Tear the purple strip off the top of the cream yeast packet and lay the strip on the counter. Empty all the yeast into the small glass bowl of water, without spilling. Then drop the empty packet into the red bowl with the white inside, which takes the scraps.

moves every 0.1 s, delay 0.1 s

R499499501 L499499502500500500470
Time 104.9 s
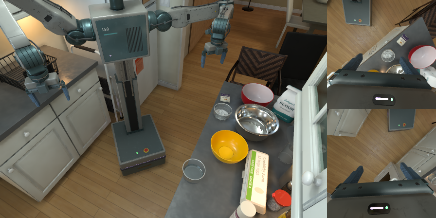C546 R384649403500600500594500535110e336538457 L568656492500600500594500535110e591611579

L501501502500501500500
L504504501501502500500e500504500
L509510500501503500500e502511497
L515516499502505500500e501515498
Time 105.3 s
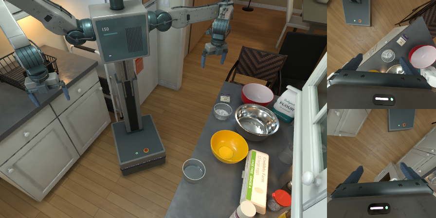C546 R384648403500600500594500535110e336538457 L569657492500600501594500534108e592612579

L520525499503508500500e500509499
L525532501504510500500e501504498
Re501500499 L529540503505511500500e500508499
Re500500499 L532547505505512500500e499534499
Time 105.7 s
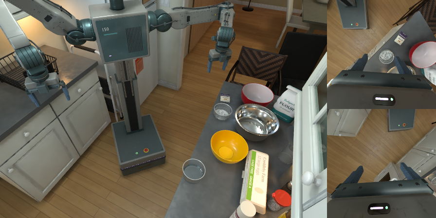C546 R384649403500600500594500535110e336538457 L576667492500600505597499524080e592615578

L532552508505512499500e498543502
L531555511505512499500e496545504
L530556515505512499500
L528556518505512500500
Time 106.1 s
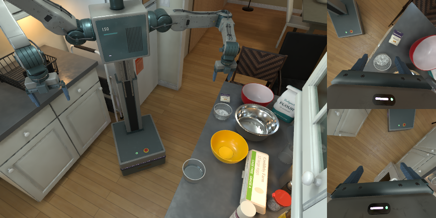C546 R384648403500600500594500535110e336538457 L588686494501599511600498510080e591627578

L528554521506513500500
L529552523506514500500
L529548524506514499500
L528543524506514499500
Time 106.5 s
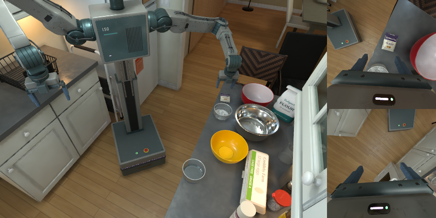C546 R384648403500600500594500535110e336538457 L598706501502598518600499493080e588640581

L524534520505512499500
L518524515504509500500
L510513510
L504505505501503500500
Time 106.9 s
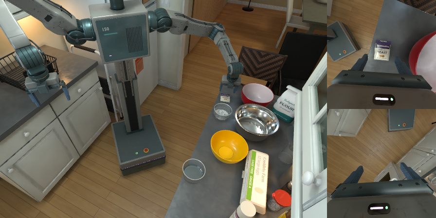C546 R384648403500600500594500535110e336538457 L606718508505597523598500480080e585649583

hold
hold
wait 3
L498497501
L498496502
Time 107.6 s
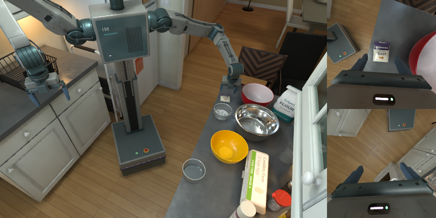C546 R384648403500600500594500535110e336538457 L607719509505597524598500478080e584650583

hold
hold
hold
hold
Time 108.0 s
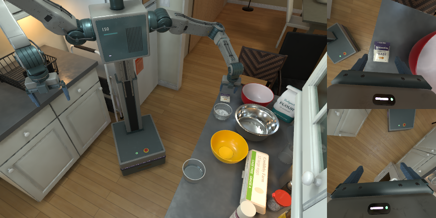C546 R384648403500600500594500535110e336538457 L607718509505597524598500478080e585648583

L499502501498500500500
L499506501496500501500
L499513501493500501500
L499518501491500502500
L499521501489500503500
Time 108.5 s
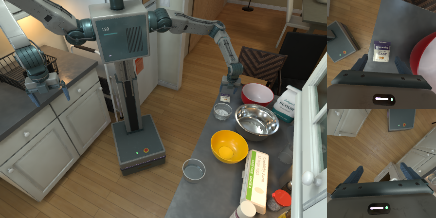C546 R384648403500600500594500535110e336538457 L607721509504598520598500478080e586645584

L499521501488500503500
L499521501488500503500
L500520501490499502500
L500517501493499501500
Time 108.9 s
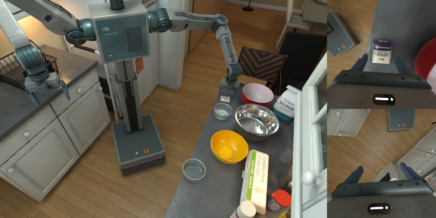C546 R384648403500600500594500535110e336538457 L607728509502600508598500478080e587635586

L499514501
L498510501
L498507500
L499503500
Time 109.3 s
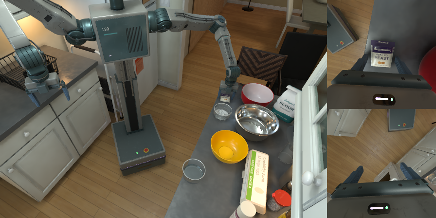C546 R384648403500600500594500535110e336538457 L607734509500600500598500479080e585640588

hold
L499499501500501500500
hold
hold
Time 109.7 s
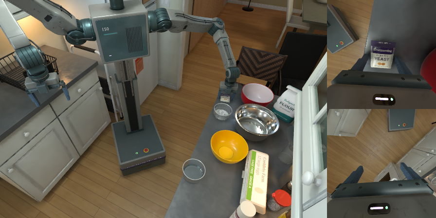C546 R384648403500600500594500535110e337538457 L607736509500600500598500479080e584644588

L499499501500500500466
hold
hold
hold
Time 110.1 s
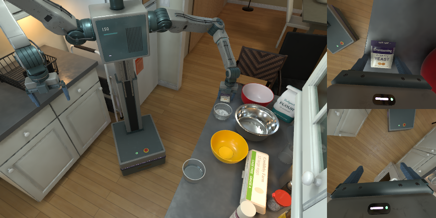C546 R384648403500600500594500535110e337538457 L607736509500600500598500478080e584644588

hold
hold
hold
hold
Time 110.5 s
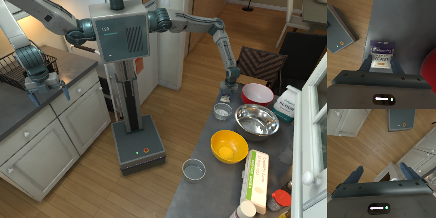C546 R384648403500600500594500535110e337538457 L607736509500600500598500478052e584644588

R498499501500500500470 L499498501500500500492
R497498499499501499500 L499495502
R496496497499503497500 L500491502
R493493494498505494500 L499484501502500499504
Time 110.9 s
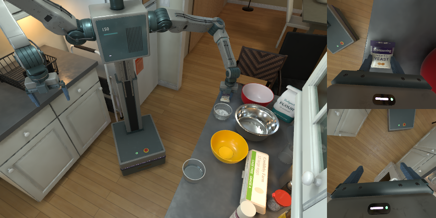C546 R383648403501600500594500535110e336538457 L607736509500600500598500478051e584643588

R490491492497507491500 L498479501505500499500
R488491492497509488500 L497474500508500498500
R488493494498510486500 L497472501510500497500
R491495498499510485500 L498472501511500497500
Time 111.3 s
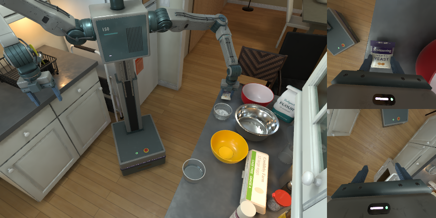C546 R381646400510599497596492528080e323545460 L607730509501600505598500478051e587637586

R496498502500509485500 L499473500511499497500
R502501508501507484500 L497476495509496498500
R508504513501505484500 L495479490505492499500
R514505516502504484500 L491482482499488501500
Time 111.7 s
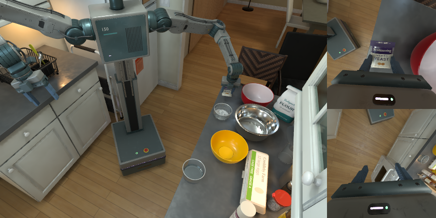C546 R380645401530595495594471516080e304563464 L606720507503598519598500481052e586645584

R518505517502502484500 L488484477494484502500
R522503517502501484500 L486487472491482503500
R525501516501500483500 L486489469490481504500
R526499514501500483500e485590493 L485490467490481505500
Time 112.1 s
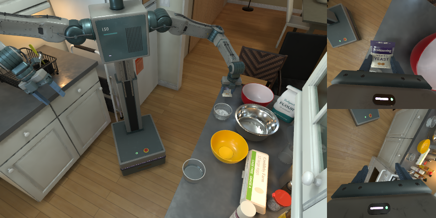C546 R387647406548588497587452512080e291588466 L603715499498599512600502500052e584652581

R528497510501501483500e494603488 L484489466490481506500
R528494504501501484500 L483489464490481506500
R529491498501502483500 L482490462490481507500
R529488491502503483500 L482490460491481508500
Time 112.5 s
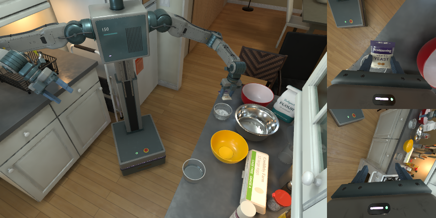C546 R396646409565576497576436511080e288622462 L597711486490600499597510523052e583660576

R528487485503505483500 L482490460491481509500
R526486480504506484500 L480489459491481509500
R523486475505506484500 L479488458492482510500
R521486471506506484500 L478486456492482511500
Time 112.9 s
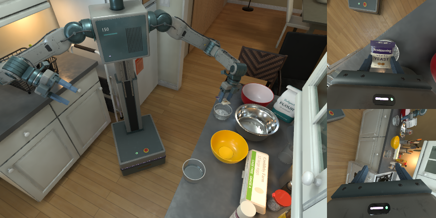C546 R407641403579562496562421503080e298649454 L591708471482597485587523543052e580671567

R520488468508507485500 L477485455493483512500
R519490465509507486500 L475484454493483512500
R520491465511506487500 L474483453493483513500
R520493465512506487500 L473481452493483514500
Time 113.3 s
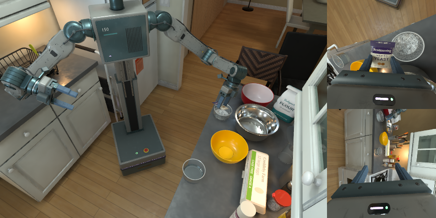C546 R414638392588547495546412490080e314667445 L583703454473592471572539558052e575680554

R522495466513505488500 L473478452494484514500
R523497467513504489500 L471475452495485515500
R525498467514503490500 L469473451495486516500
R528499469515502490500 L468471451495486517500
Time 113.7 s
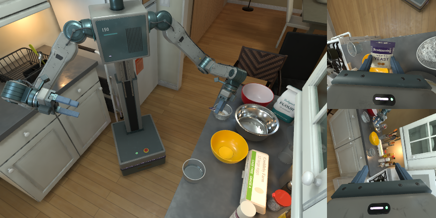C546 R422636379594535497533409473080e332677437 L574696437464584459551554566052e569687539

R532500471516501491500 L467469451496487517500
R536501475516500491500 L466466453497488517500
R539501478516499492500 L465464454497489518500
R543501482516498493500 L464462455498490518500
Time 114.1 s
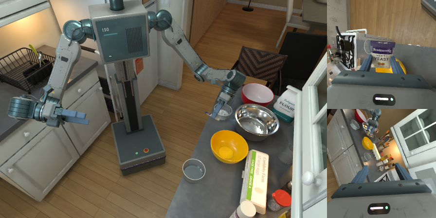C546 R435637369597524503523414455080e352683431 L563685418455573449528566570052e562691522

R546499486516497494500 L463461457498491518500
R550498491515496495500 L462460459499492518500
R551497495514495496500 L461459461499492518500
R552494500513493497500 L460458462500493518500
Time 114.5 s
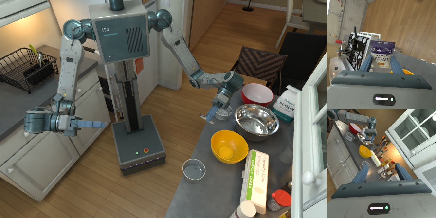C546 R451637364598516511520423439080e372684426 L550672402446561442504571570052e554690506

R552492504512493497500 L459458464500494518500
R551490508511492498500 L457458466501496519500
R551488511510492498500 L456458469501497519500
R549485515509492499500 L454458471502498519500
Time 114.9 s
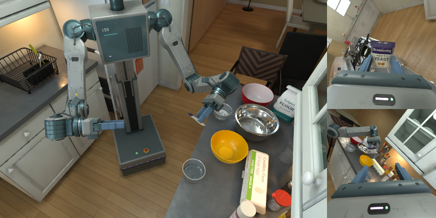C546 R470635365597511522524432430080e392681424 L536657389438548438483569570052e545687491

R548484518508492499500 L453459474503498518500
R546482520507492500500 L454461477503499517500
R545481522506492500500 L457465481503500515500
R541481523505492500500 L466473487502501512500
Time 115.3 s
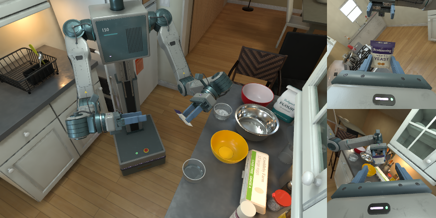C546 R487630372594508533531439427080e408677424 L520644378430535438467562572052e534683478

R536482523504493500500 L476481492502501509500
R527485519502495500500 L487489497
R518489514501496500500
R509493508501498500500
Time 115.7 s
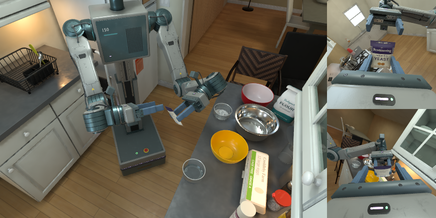C546 R500624379591506541537443427080e420672426 L513638375426529439462557573052e528680473

hold
hold
hold
hold
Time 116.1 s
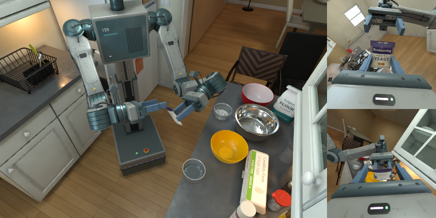C546 R501623380590506542538443427080e422671426 L512638375426529439462557573052e528680473

hold
R499498502 L500499502
R498498503
hold
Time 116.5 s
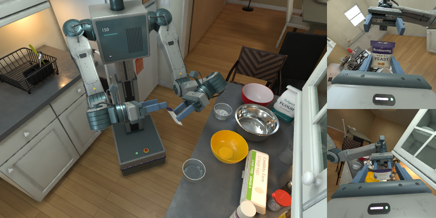C546 R501623380590506542538443427080e422671426 L513638375426529439462557573052e528680473

hold
R499498501
hold
R500499501
R504501501
R508504502
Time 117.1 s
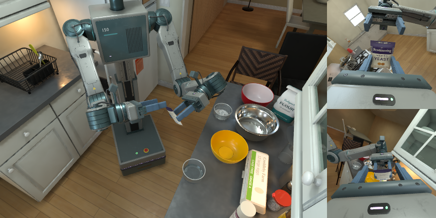C546 R501623380590506542538443427080e422671426 L513638375426529439462557573052e528680473

R513507502
R515509502
R513508501 L500499501
R509506501
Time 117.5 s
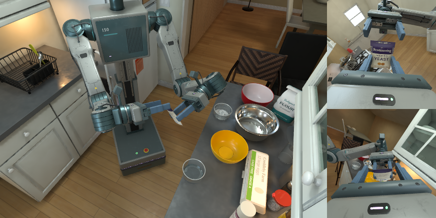C546 R505626381590506542538443427080e424671427 L512638375426529439462557573052e528680473

hold
hold
R499499501
R499499501501500500469
hold
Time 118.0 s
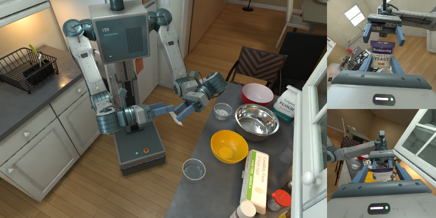C546 R507627381590506542538443427080e426671428 L513638375426529439462557573052e528680473

hold
hold
hold
hold
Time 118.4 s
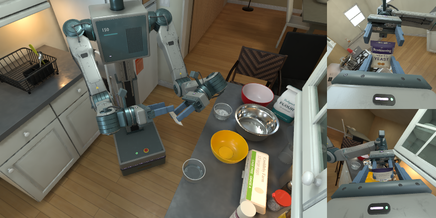C546 R508628381590506542538444426076e426671428 L513638375426529439462557573052e528680473

hold
hold
R499498502499500500492
R498497502498500499500
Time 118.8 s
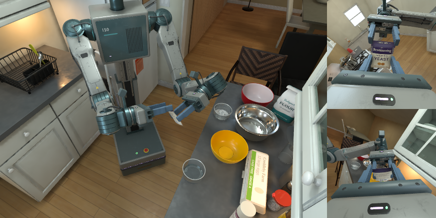C546 R508627381590506542538444426055e426671428 L513638375426529439462557573052e528680473

R496495503497501498500
R495494504496501497500
R492492505
R489491503
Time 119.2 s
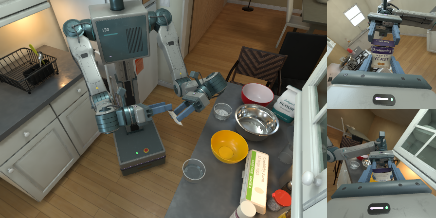C546 R507627381591505541536441428055e425672429 L513638375426529439462557573052e528680473

R486490501501500501500
R485491499503499503500
R487493499504499503500
hold
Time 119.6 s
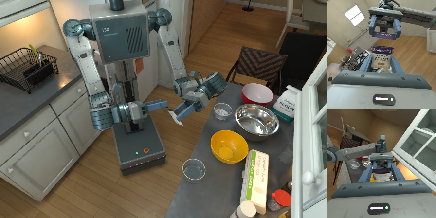C546 R503624381591505541536441428055e423672427 L513638375426529439462557573052e528680473

hold
hold
hold
hold
hold
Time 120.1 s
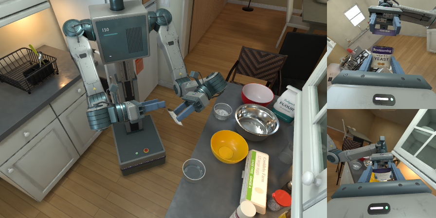C546 R501623381591506542538444426055e422671426 L513638375426529439462557573052e528680473

R499501501 L499501501
R499505501e500504498 L499506501e500506500
R499512501e500511498 L499512501e500513499
R499519501e500518498 L499519501e500520499
R499524501e500522499 L499524501e500524500
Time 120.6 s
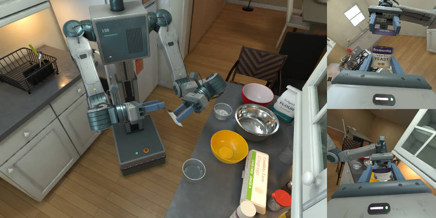C546 R501625381591506542538444427055e422673426 L513640375426529439462557573052e528682473

R499530501e500526500 L499530501e499527502
R499528501e500525500 L499528501e499527501
R499526502e500524499 L499525502e500525500
R499523502e500522498 L499522502e500523499
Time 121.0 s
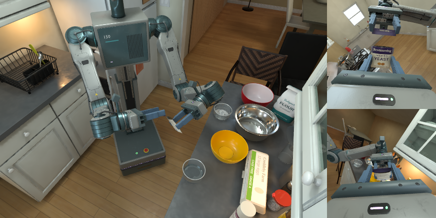C546 R501635381591506542538444426055e422683427 L513650375426529439462557573052e528692474

R499522502e500522498 L499522502e500523499
R499523501e500522498 L500523501e500523499
R500524501e500522498 L500524501e500524499
R500523501e500522498 L500523501e500523499
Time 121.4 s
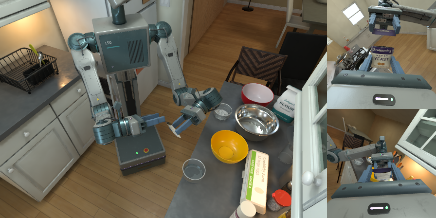C546 R501643381591506542538444427055e422691427 L512658375426529439462557573052e528700474

R499522501e500522498 L499522501e500523499
R499522502e500522498 L499522501e500523499
R499523502e500522498 L499523501e500524499
R499523502e500523499 L499523501e500524499
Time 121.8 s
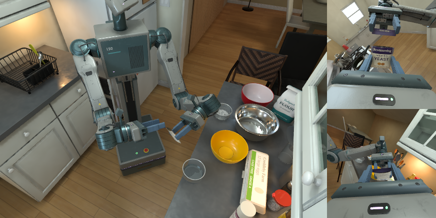C546 R501653381591506542538444426055e422700427 L513668375426529439462557573052e528709474

R499523501e500522498 L499523501e500524499
R499523501e500522498 L499523501e500524499
R499523501e500522498 L499522501e500524499
R499523501e500523498 L499523501e500524499
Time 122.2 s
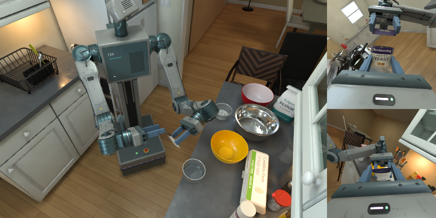C546 R501662381591506542538444426055e422709427 L513676375426529439462557573052e528718474

R499523501e500523498 L499523501e500524499
R499520501e501521497 L499521501e501523498
R499515501e501518497 L500515501e501519497
R499509501e501511497 L500508501e501512497
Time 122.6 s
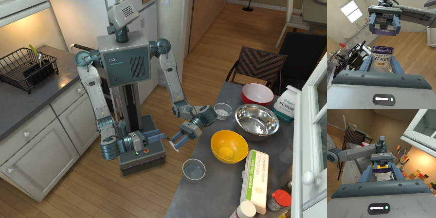C546 R501670381591506542538444426055e422718427 L513685375426529439462557573052e528727473

R499503502
hold
L499499502
hold
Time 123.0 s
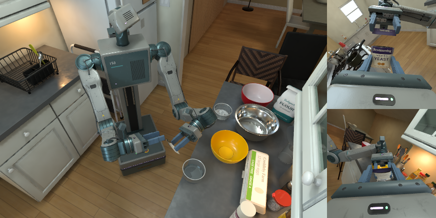C546 R501673381591506542538444426055e422721426 L513687375426529439462557573052e528730473

hold
hold
R502502497501502501500
R505506493503504503500
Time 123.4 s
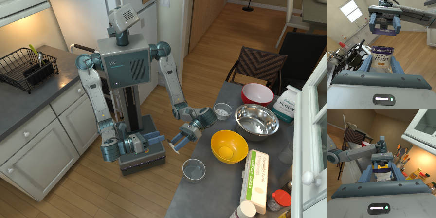C546 R501673381591506542538444426055e422721426 L513687375426529439462557573052e528730473

R509513486505509505500
R512520479508513507500
R515524474509516509500
R516526472510517509500
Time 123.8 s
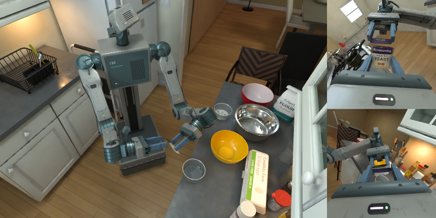C546 R504677376594509534534450420055e422722427 L513687375426529439462557573052e528730473

R516527471510518510500
R516528471510518510500
R515528471510518510500
R515528471511518509500
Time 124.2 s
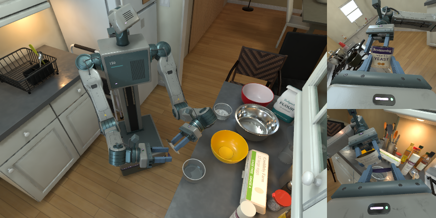C546 R511688365597519513519466408055e425722429 L513688375426529439462557573052e528730473

R515528471511518509500
R515528471510518510500
R515527472510518510500
R514527472510518510500
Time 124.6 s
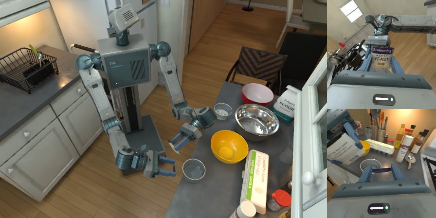C546 R516697355596528498504478403055e428721430 L513688375426529439462557573052e528730473

R513527472510519510500
R513528472510518510500
R513528472510518510500
R513527472510518510500
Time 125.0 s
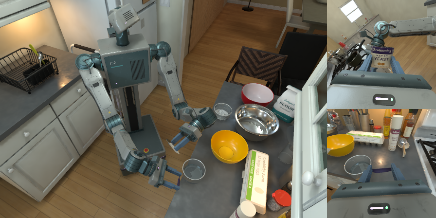C546 R523709344588543480482491402055e433717430 L513688375426529439462557573052e528730473

R513528474509517509500
R513528477508515508500
R511531482506511506500
R511533487504508504500
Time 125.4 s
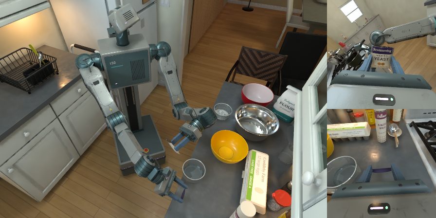C546 R528718335579554470466498406055e437708428 L513688375426529439462557573052e528730473

R509532492
R507527496 L499499500
R503519499 L504501499499498499500
R501511501500500500525 L510505497499495498500
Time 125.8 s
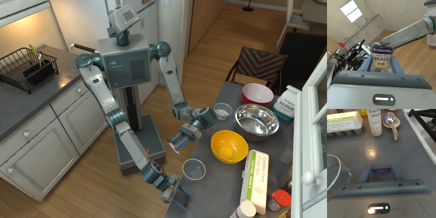C546 R532731331575558466459500409055e439699425 L513688375426529439462557573052e528730473

L521511494498491496500
L532517490498487494500
L542523486497484492500
L547525484496482491500
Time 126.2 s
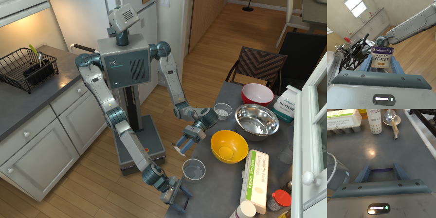C546 R532734331575558467459500409079e440695424 L521692373435532431457560567052e530732475

L549526485496481490500
R497496504 L549525486496481490500
R497493504 L546522487496483489500
R496489504 L540519489495487488500
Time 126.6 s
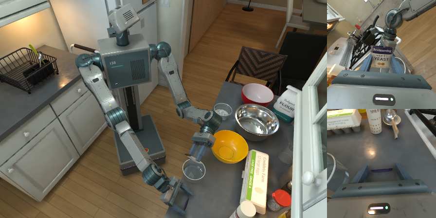C546 R532733331574558467459500409080e440695424 L539702367456535417451568554052e534735481

R493479505 L530512491493492486500
R490470507 L520505493492498484500
R487464512 L510499495492502484500
R486464517 L504496496492504484500
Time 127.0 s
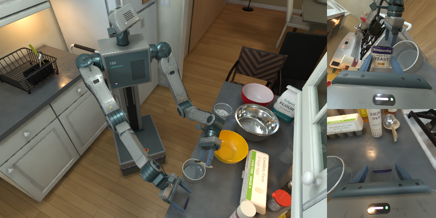C546 R531726332574558467459500409080e439701426 L550706364470534411460580545052e536736483

R487470522 L501495497494504488500
R489476524 L500496498496503491500
R491483521 L500497500498502495500
R493488516
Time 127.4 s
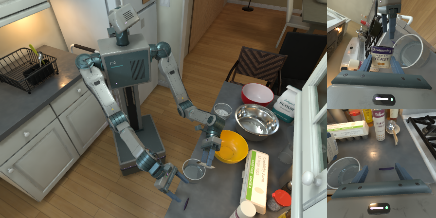C546 R526716339574558466459500409080e439710431 L551706363471533410474588541052e537735483

R495492510 L499498501
hold
hold
hold
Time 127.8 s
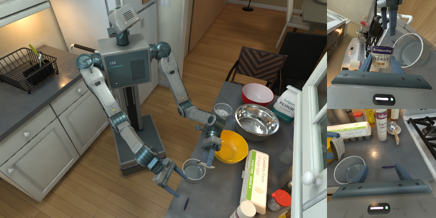C546 R525714342574558466459500409080e439714433 L551706363470533410475588540052e537735483

hold
hold
L498498501
hold
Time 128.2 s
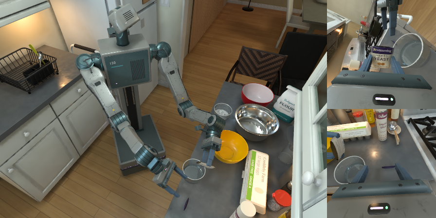C546 R525714342574558467459500409080e439714433 L551706363470533410475588540052e537735483

L498498500
hold
hold
hold
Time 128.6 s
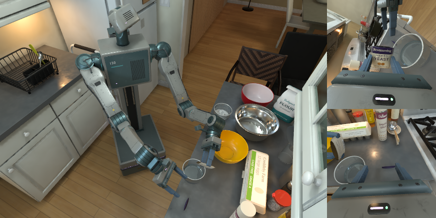C546 R525714342574558467459500409080e439714433 L551705363470533410475588540052e537735483

hold
hold
hold
hold
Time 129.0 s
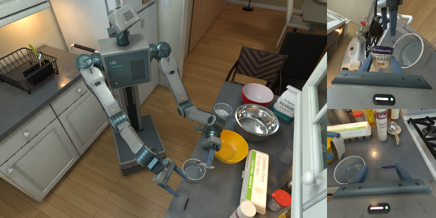C546 R525714342574558467459500409080e439714433 L551705363470533410475588540052e537735483

hold
hold
L499498501498501498500
L500497501497502495500
L502497500495504490500
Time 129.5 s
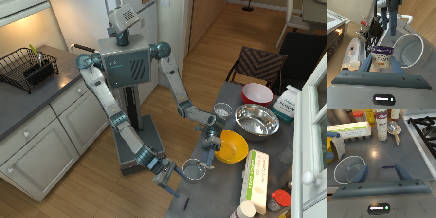C546 R525714342574558467459500409080e439714433 L551705363470533410476588540052e537735483

L503497499493505486500
L503499499492506483500
L501500498491506482500
L499501498491506482500
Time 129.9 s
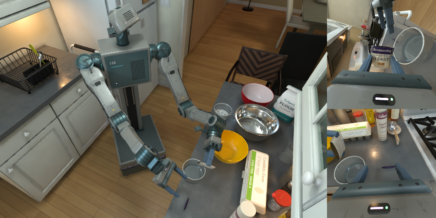C546 R525714342574558467459500409080e439714433 L552705362470531410492594534052e538735483

L498501498491506481500
L497501499491506481500
L497501499491506481500
L497500499491506481500
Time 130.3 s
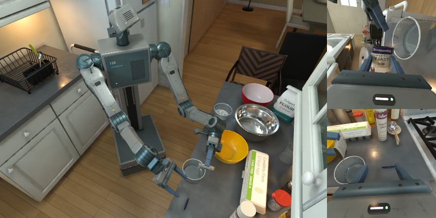C546 R525714342574558467459500409080e439714433 L552706361470528409516596524052e537736483

L496499499491506481500
L495498500491506481500
L494498500491505481500
L494498501491505481500
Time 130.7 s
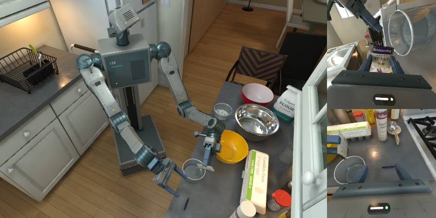C546 R525714342574558467459500409080e439714433 L551706361470526408540591512052e536736484

L494498501490505481500
L493497501490505481500
L493497501491505481500
L492497502491505481500
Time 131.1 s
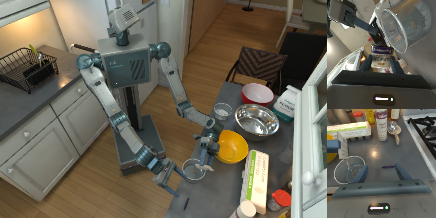C546 R525714342574558467459500409080e439714433 L550706361470523407561579500052e535738484

L492497502491505481500
L492497503491505481500
L492498503491504480500
L491499504490504480500
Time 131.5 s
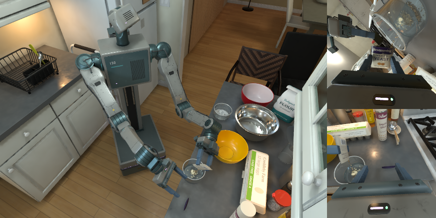C546 R525714342574558467459500409080e439714433 L547706361469520407577562488052e534739485

L491499504490504481500
L491499504491504481500
L491499504491504481500
L490499504491504481500
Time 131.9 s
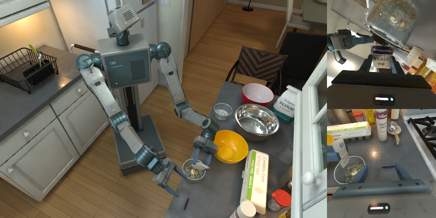C546 R525714342574558467459500409080e439714433 L544706362469518406589540478052e532741486

L490499504491503482500
L492499503493502486500
L494499502495502490500
L497498502
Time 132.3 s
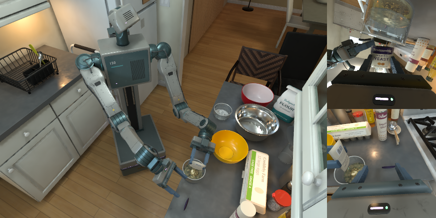C546 R525714342574558467459500409080e439714433 L542706363469515406594519472052e529743487

hold
hold
L499499501
hold
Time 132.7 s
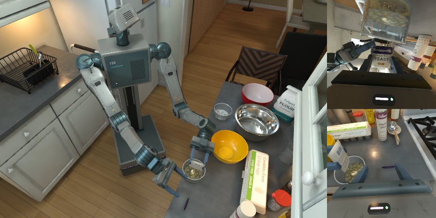C546 R525714342574558467459500409080e439714433 L541706363469515406595512470052e529744488

hold
hold
hold
hold
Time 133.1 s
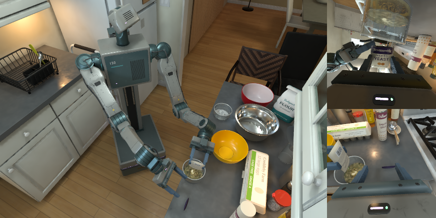C546 R525714342574558467459500409080e439714433 L541706363469515406595512470052e529744488

hold
hold
hold
hold
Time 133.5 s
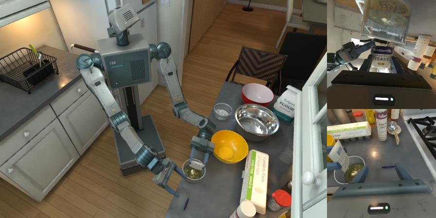C546 R525714342574558467459500409080e439714433 L541706363469515406595512470052e529744488

hold
hold
hold
hold
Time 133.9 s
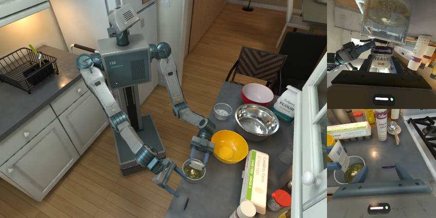C546 R525714342574558467459500409080e439714433 L541706363469515406595512470052e529744488

hold
hold
hold
hold
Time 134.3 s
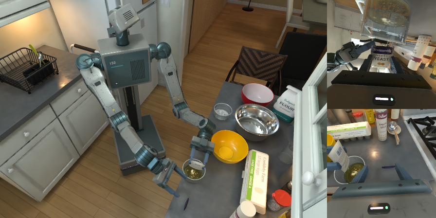C546 R525714342574558467459500409080e439714433 L541706363469515406595512470052e529744488

hold
hold
hold
hold
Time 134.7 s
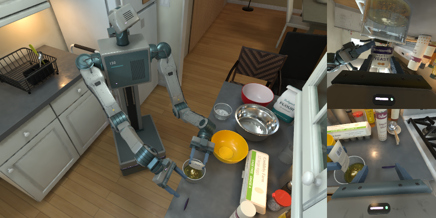C546 R525714342574558467459500409080e439714433 L541706363469515406595512470052e529744488

hold
hold
hold
hold
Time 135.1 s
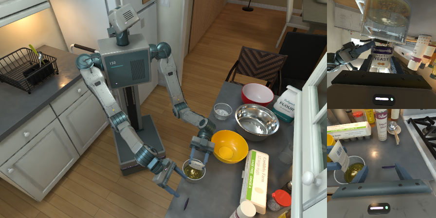C546 R525714342574558467459500409080e439714433 L541706363469515406595512470052e529744488

hold
hold
hold
hold
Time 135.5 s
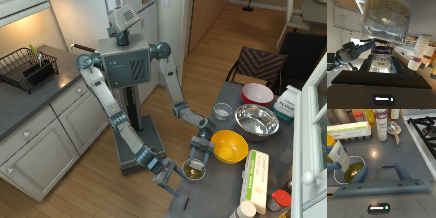C546 R525714342574558467459500409080e439714433 L541706363469515406595512470052e529744488

hold
hold
hold
hold
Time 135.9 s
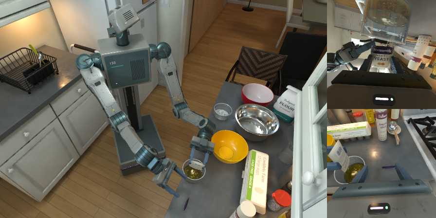C546 R525714342574558467459500409080e439714433 L541706363469515406595512470052e529744488

hold
hold
L499491501
L500483501
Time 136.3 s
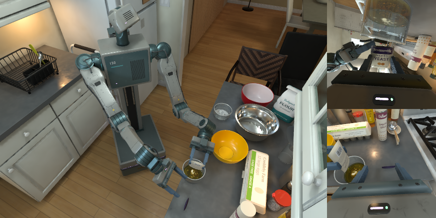C546 R525714342574558467459500409080e439714433 L541706363469515406595512470052e529744488

L503472505501500499500
L509466512503499498500
L519466523506499498500
L528472533508499498500
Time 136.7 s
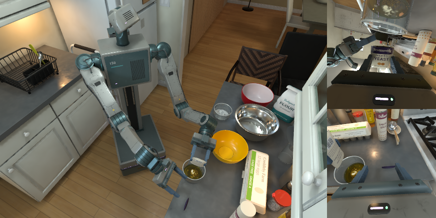C546 R525714342575558467459500409080e439714433 L542699365469516406595512471052e532741486

L537480543511498497500
L542488548512498497500
L544492551513498496500
L544495552514498496500
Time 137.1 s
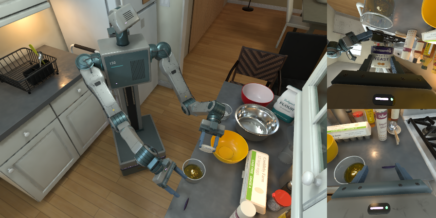C546 R525714342575558467459500409080e439714433 L554691378472528408596512474052e546736491

L544496552514498496500
L544497553514498496500
L544499553514498497500
L544500553514498496500
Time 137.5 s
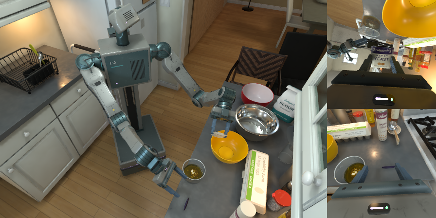C546 R525714342574558467459500409080e439714433 L570690397476545414597512479052e564730505

L544501553514498496500
L544501553514497496500
L545501553514497497500
L545502553514497497500
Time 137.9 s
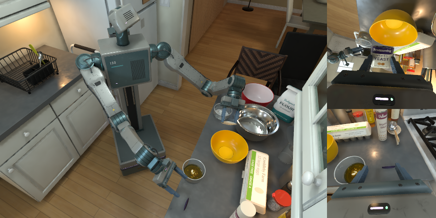C546 R525714342574558467459500409080e439714433 L586691416480560422598512484052e578721522

L545502554514498496500
L544502554514498496500
L544502554514498496500
L544502554514498496500
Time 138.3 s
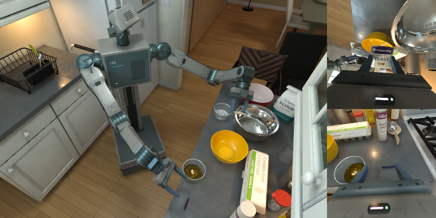C546 R525714342574558467459500409080e439714433 L602692436485573433599510489052e588709539

L545503554514498496500
L545503554514498496500
L544504555514497496500
L544505555514497496500
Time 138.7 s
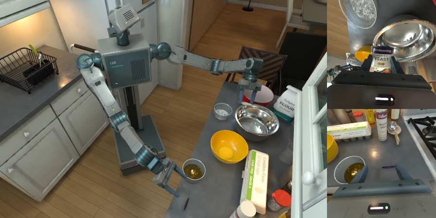C546 R525714342574558467459500409080e439714433 L617694455489584446599508493052e592698553

L544506555514497496500
L544507554514498496500
L544509554514498496500
L543510554514498496500
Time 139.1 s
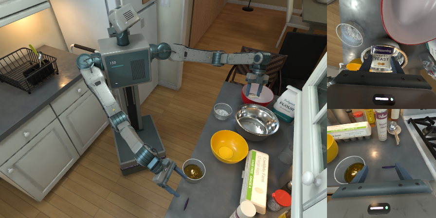C546 R525714342575558467459500409080e439714433 L633696475494592461600505497052e593688564

L541511552514497496500
L536511547512498497500
L527509537509498498500
L517506525506499498500
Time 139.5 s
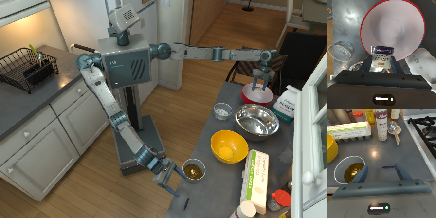C546 R525714342574558467459500409080e439714433 L648701493498597476600502500052e593683568

L508502514504499498500
hold
hold
L498499501
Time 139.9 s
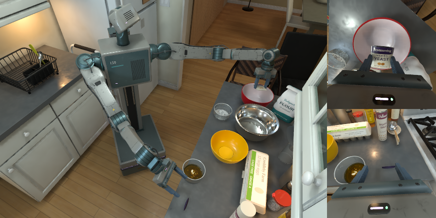C546 R525714342574558467459500409080e439714433 L653702499500598482600500502052e593682569

hold
hold
hold
hold
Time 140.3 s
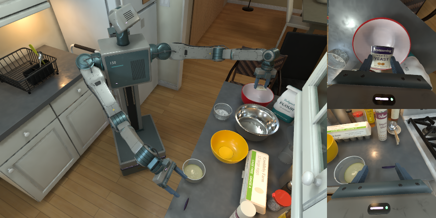C546 R525714342574558467459500409080e439714433 L653703499500598482600500502052e593682569

L497498502
hold
hold
hold
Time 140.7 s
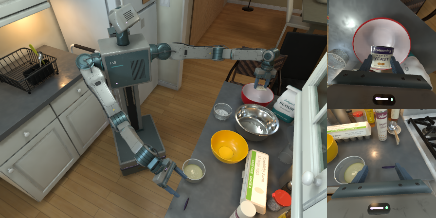C546 R525714342574558467459500409080e439714433 L653703499500598482600500502052e593682569

hold
L498499501
hold
hold
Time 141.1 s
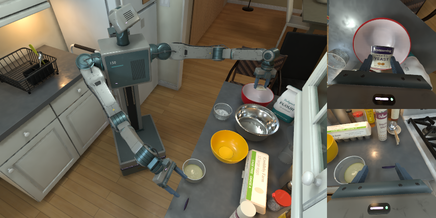C546 R525714342574558467459500409080e439714433 L653702499500598482600500502052e593682569

hold
hold
hold
hold
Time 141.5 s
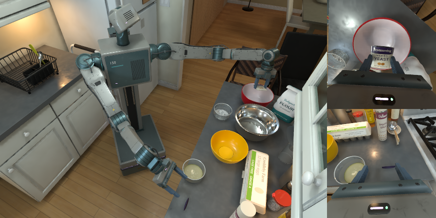C546 R525714342574558467459500409080e439714433 L653703499500598482600500502052e593682569

hold
hold
hold
hold
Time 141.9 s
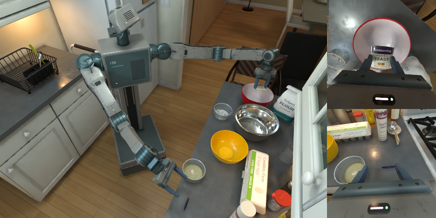C546 R525714342574558467459500409080e439714433 L653703499500598482600500502052e593682569

hold
hold
hold
hold
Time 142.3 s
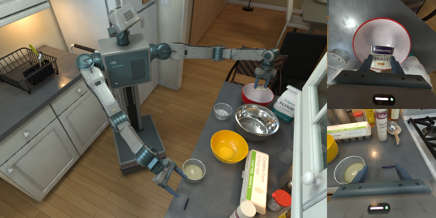C546 R525714342574558467459500409080e439714433 L653703499500598482600500502052e593682569

hold
hold
hold
hold
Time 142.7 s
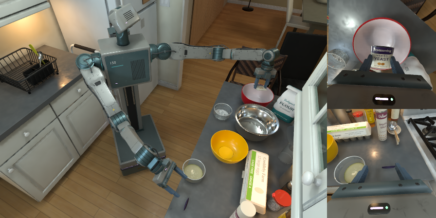C546 R525714342574558467459500409080e439714433 L653703499500598482600500502052e593682569

hold
hold
hold
hold
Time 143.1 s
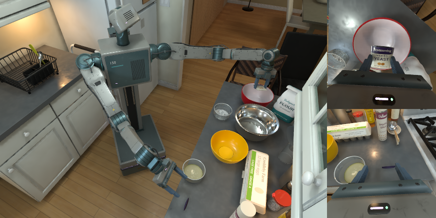C546 R525714342574558467459500409080e439714433 L653703499500598482600500502052e593682569

hold
hold
hold
hold
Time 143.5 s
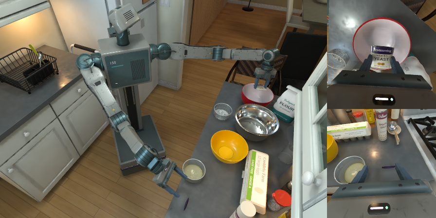C546 R525714342574558467459500409080e439714433 L653703499500598482600500502052e593682569

hold
hold
hold
hold
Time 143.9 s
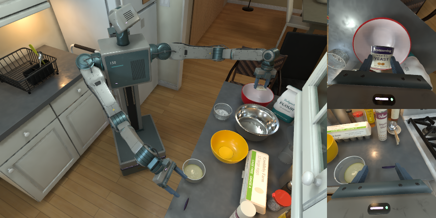C546 R525714342574558467459500409080e439714433 L653703499500598482600500502052e593682569

L498505502
L498512501
L497524501
L497534500
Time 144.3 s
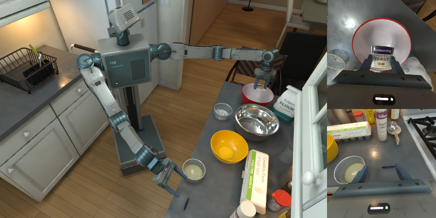C546 R525714342574558467459500409080e439714433 L653705499500598482600500502052e593682570

L497542501
L497544501
L497537501
L497527501500500500533
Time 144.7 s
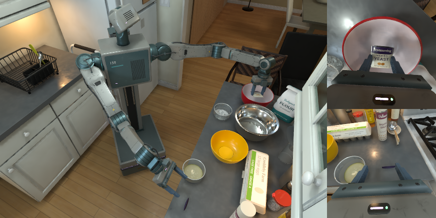C546 R525714342574558467459500409080e439714433 L653719499500598482600500502052e592679575

L498514501
hold
L498499502
hold
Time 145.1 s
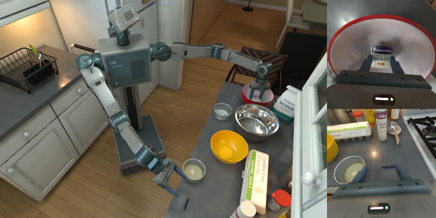C546 R525714342574558467459500409080e439714433 L653726499500598483600500502052e592681575

hold
R498498501 L498497502
R496497502 L498490502
R492495503 L498481502
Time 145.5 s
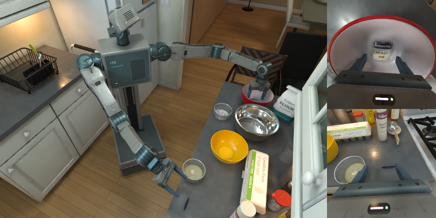C546 R525714342574558467459500409080e439714433 L653726499500598483600500502085e592681575

R485491506 L497468502
R478487508 L497458502
R473485510 L497453502
R472484510 L498454502
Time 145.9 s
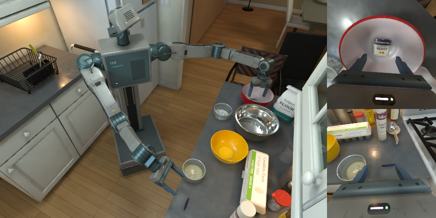C546 R522712343574558467459500409080e438717434 L653719499500598483600500502085e592680574

R471484511 L498458502
R472484511 L498462502
R476486509 L498470501
R482490507 L497477501
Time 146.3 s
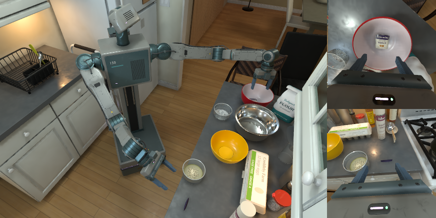C546 R511707347575558466459500409080e434721434 L653702499500598482600500502085e593683568

R489494504 L497487501
hold
L499498502
hold
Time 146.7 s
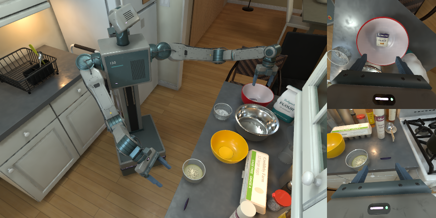C546 R507704348574558467459500409080e432723434 L652696499500598482600500502085e594684564

R499498501
hold
hold
hold
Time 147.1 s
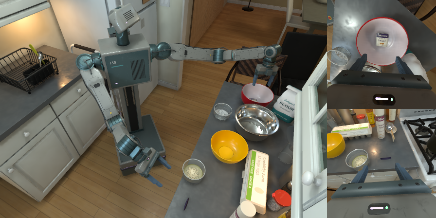C546 R507704348574558467459500409080e432723434 L653696499500598483600500502085e594684564

R499498500
L498499501
hold
hold
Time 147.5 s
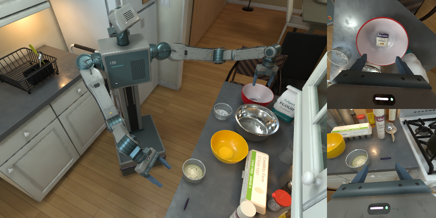C546 R507704348574558467459500409080e432723434 L653696499500598483600500502085e594684564

R498498501
L498498501
hold
hold
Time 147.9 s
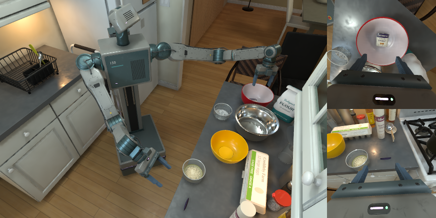C546 R506704348574558467459500409080e432723434 L653696499500598483600500502085e594684564

hold
hold
hold
hold
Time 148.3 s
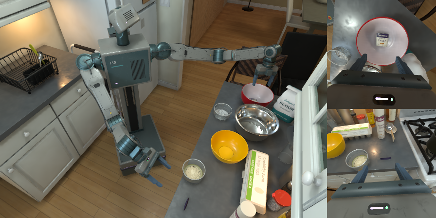C546 R506704348574558467459500409080e432723434 L653696499500598483600500502085e594684563

hold
hold
hold
hold
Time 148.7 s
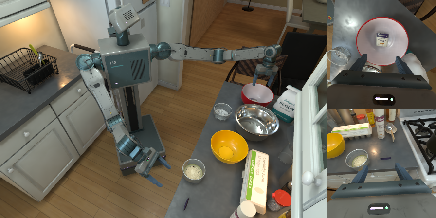C546 R506704348574558467459500409080e432723434 L653696499500598483600500502085e594684563

hold
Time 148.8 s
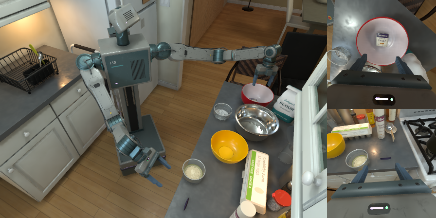C546 R506704348574558467459500409080e432723434 L653696499500598483600500502085e594684563

hold
hold
hold
hold
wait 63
done
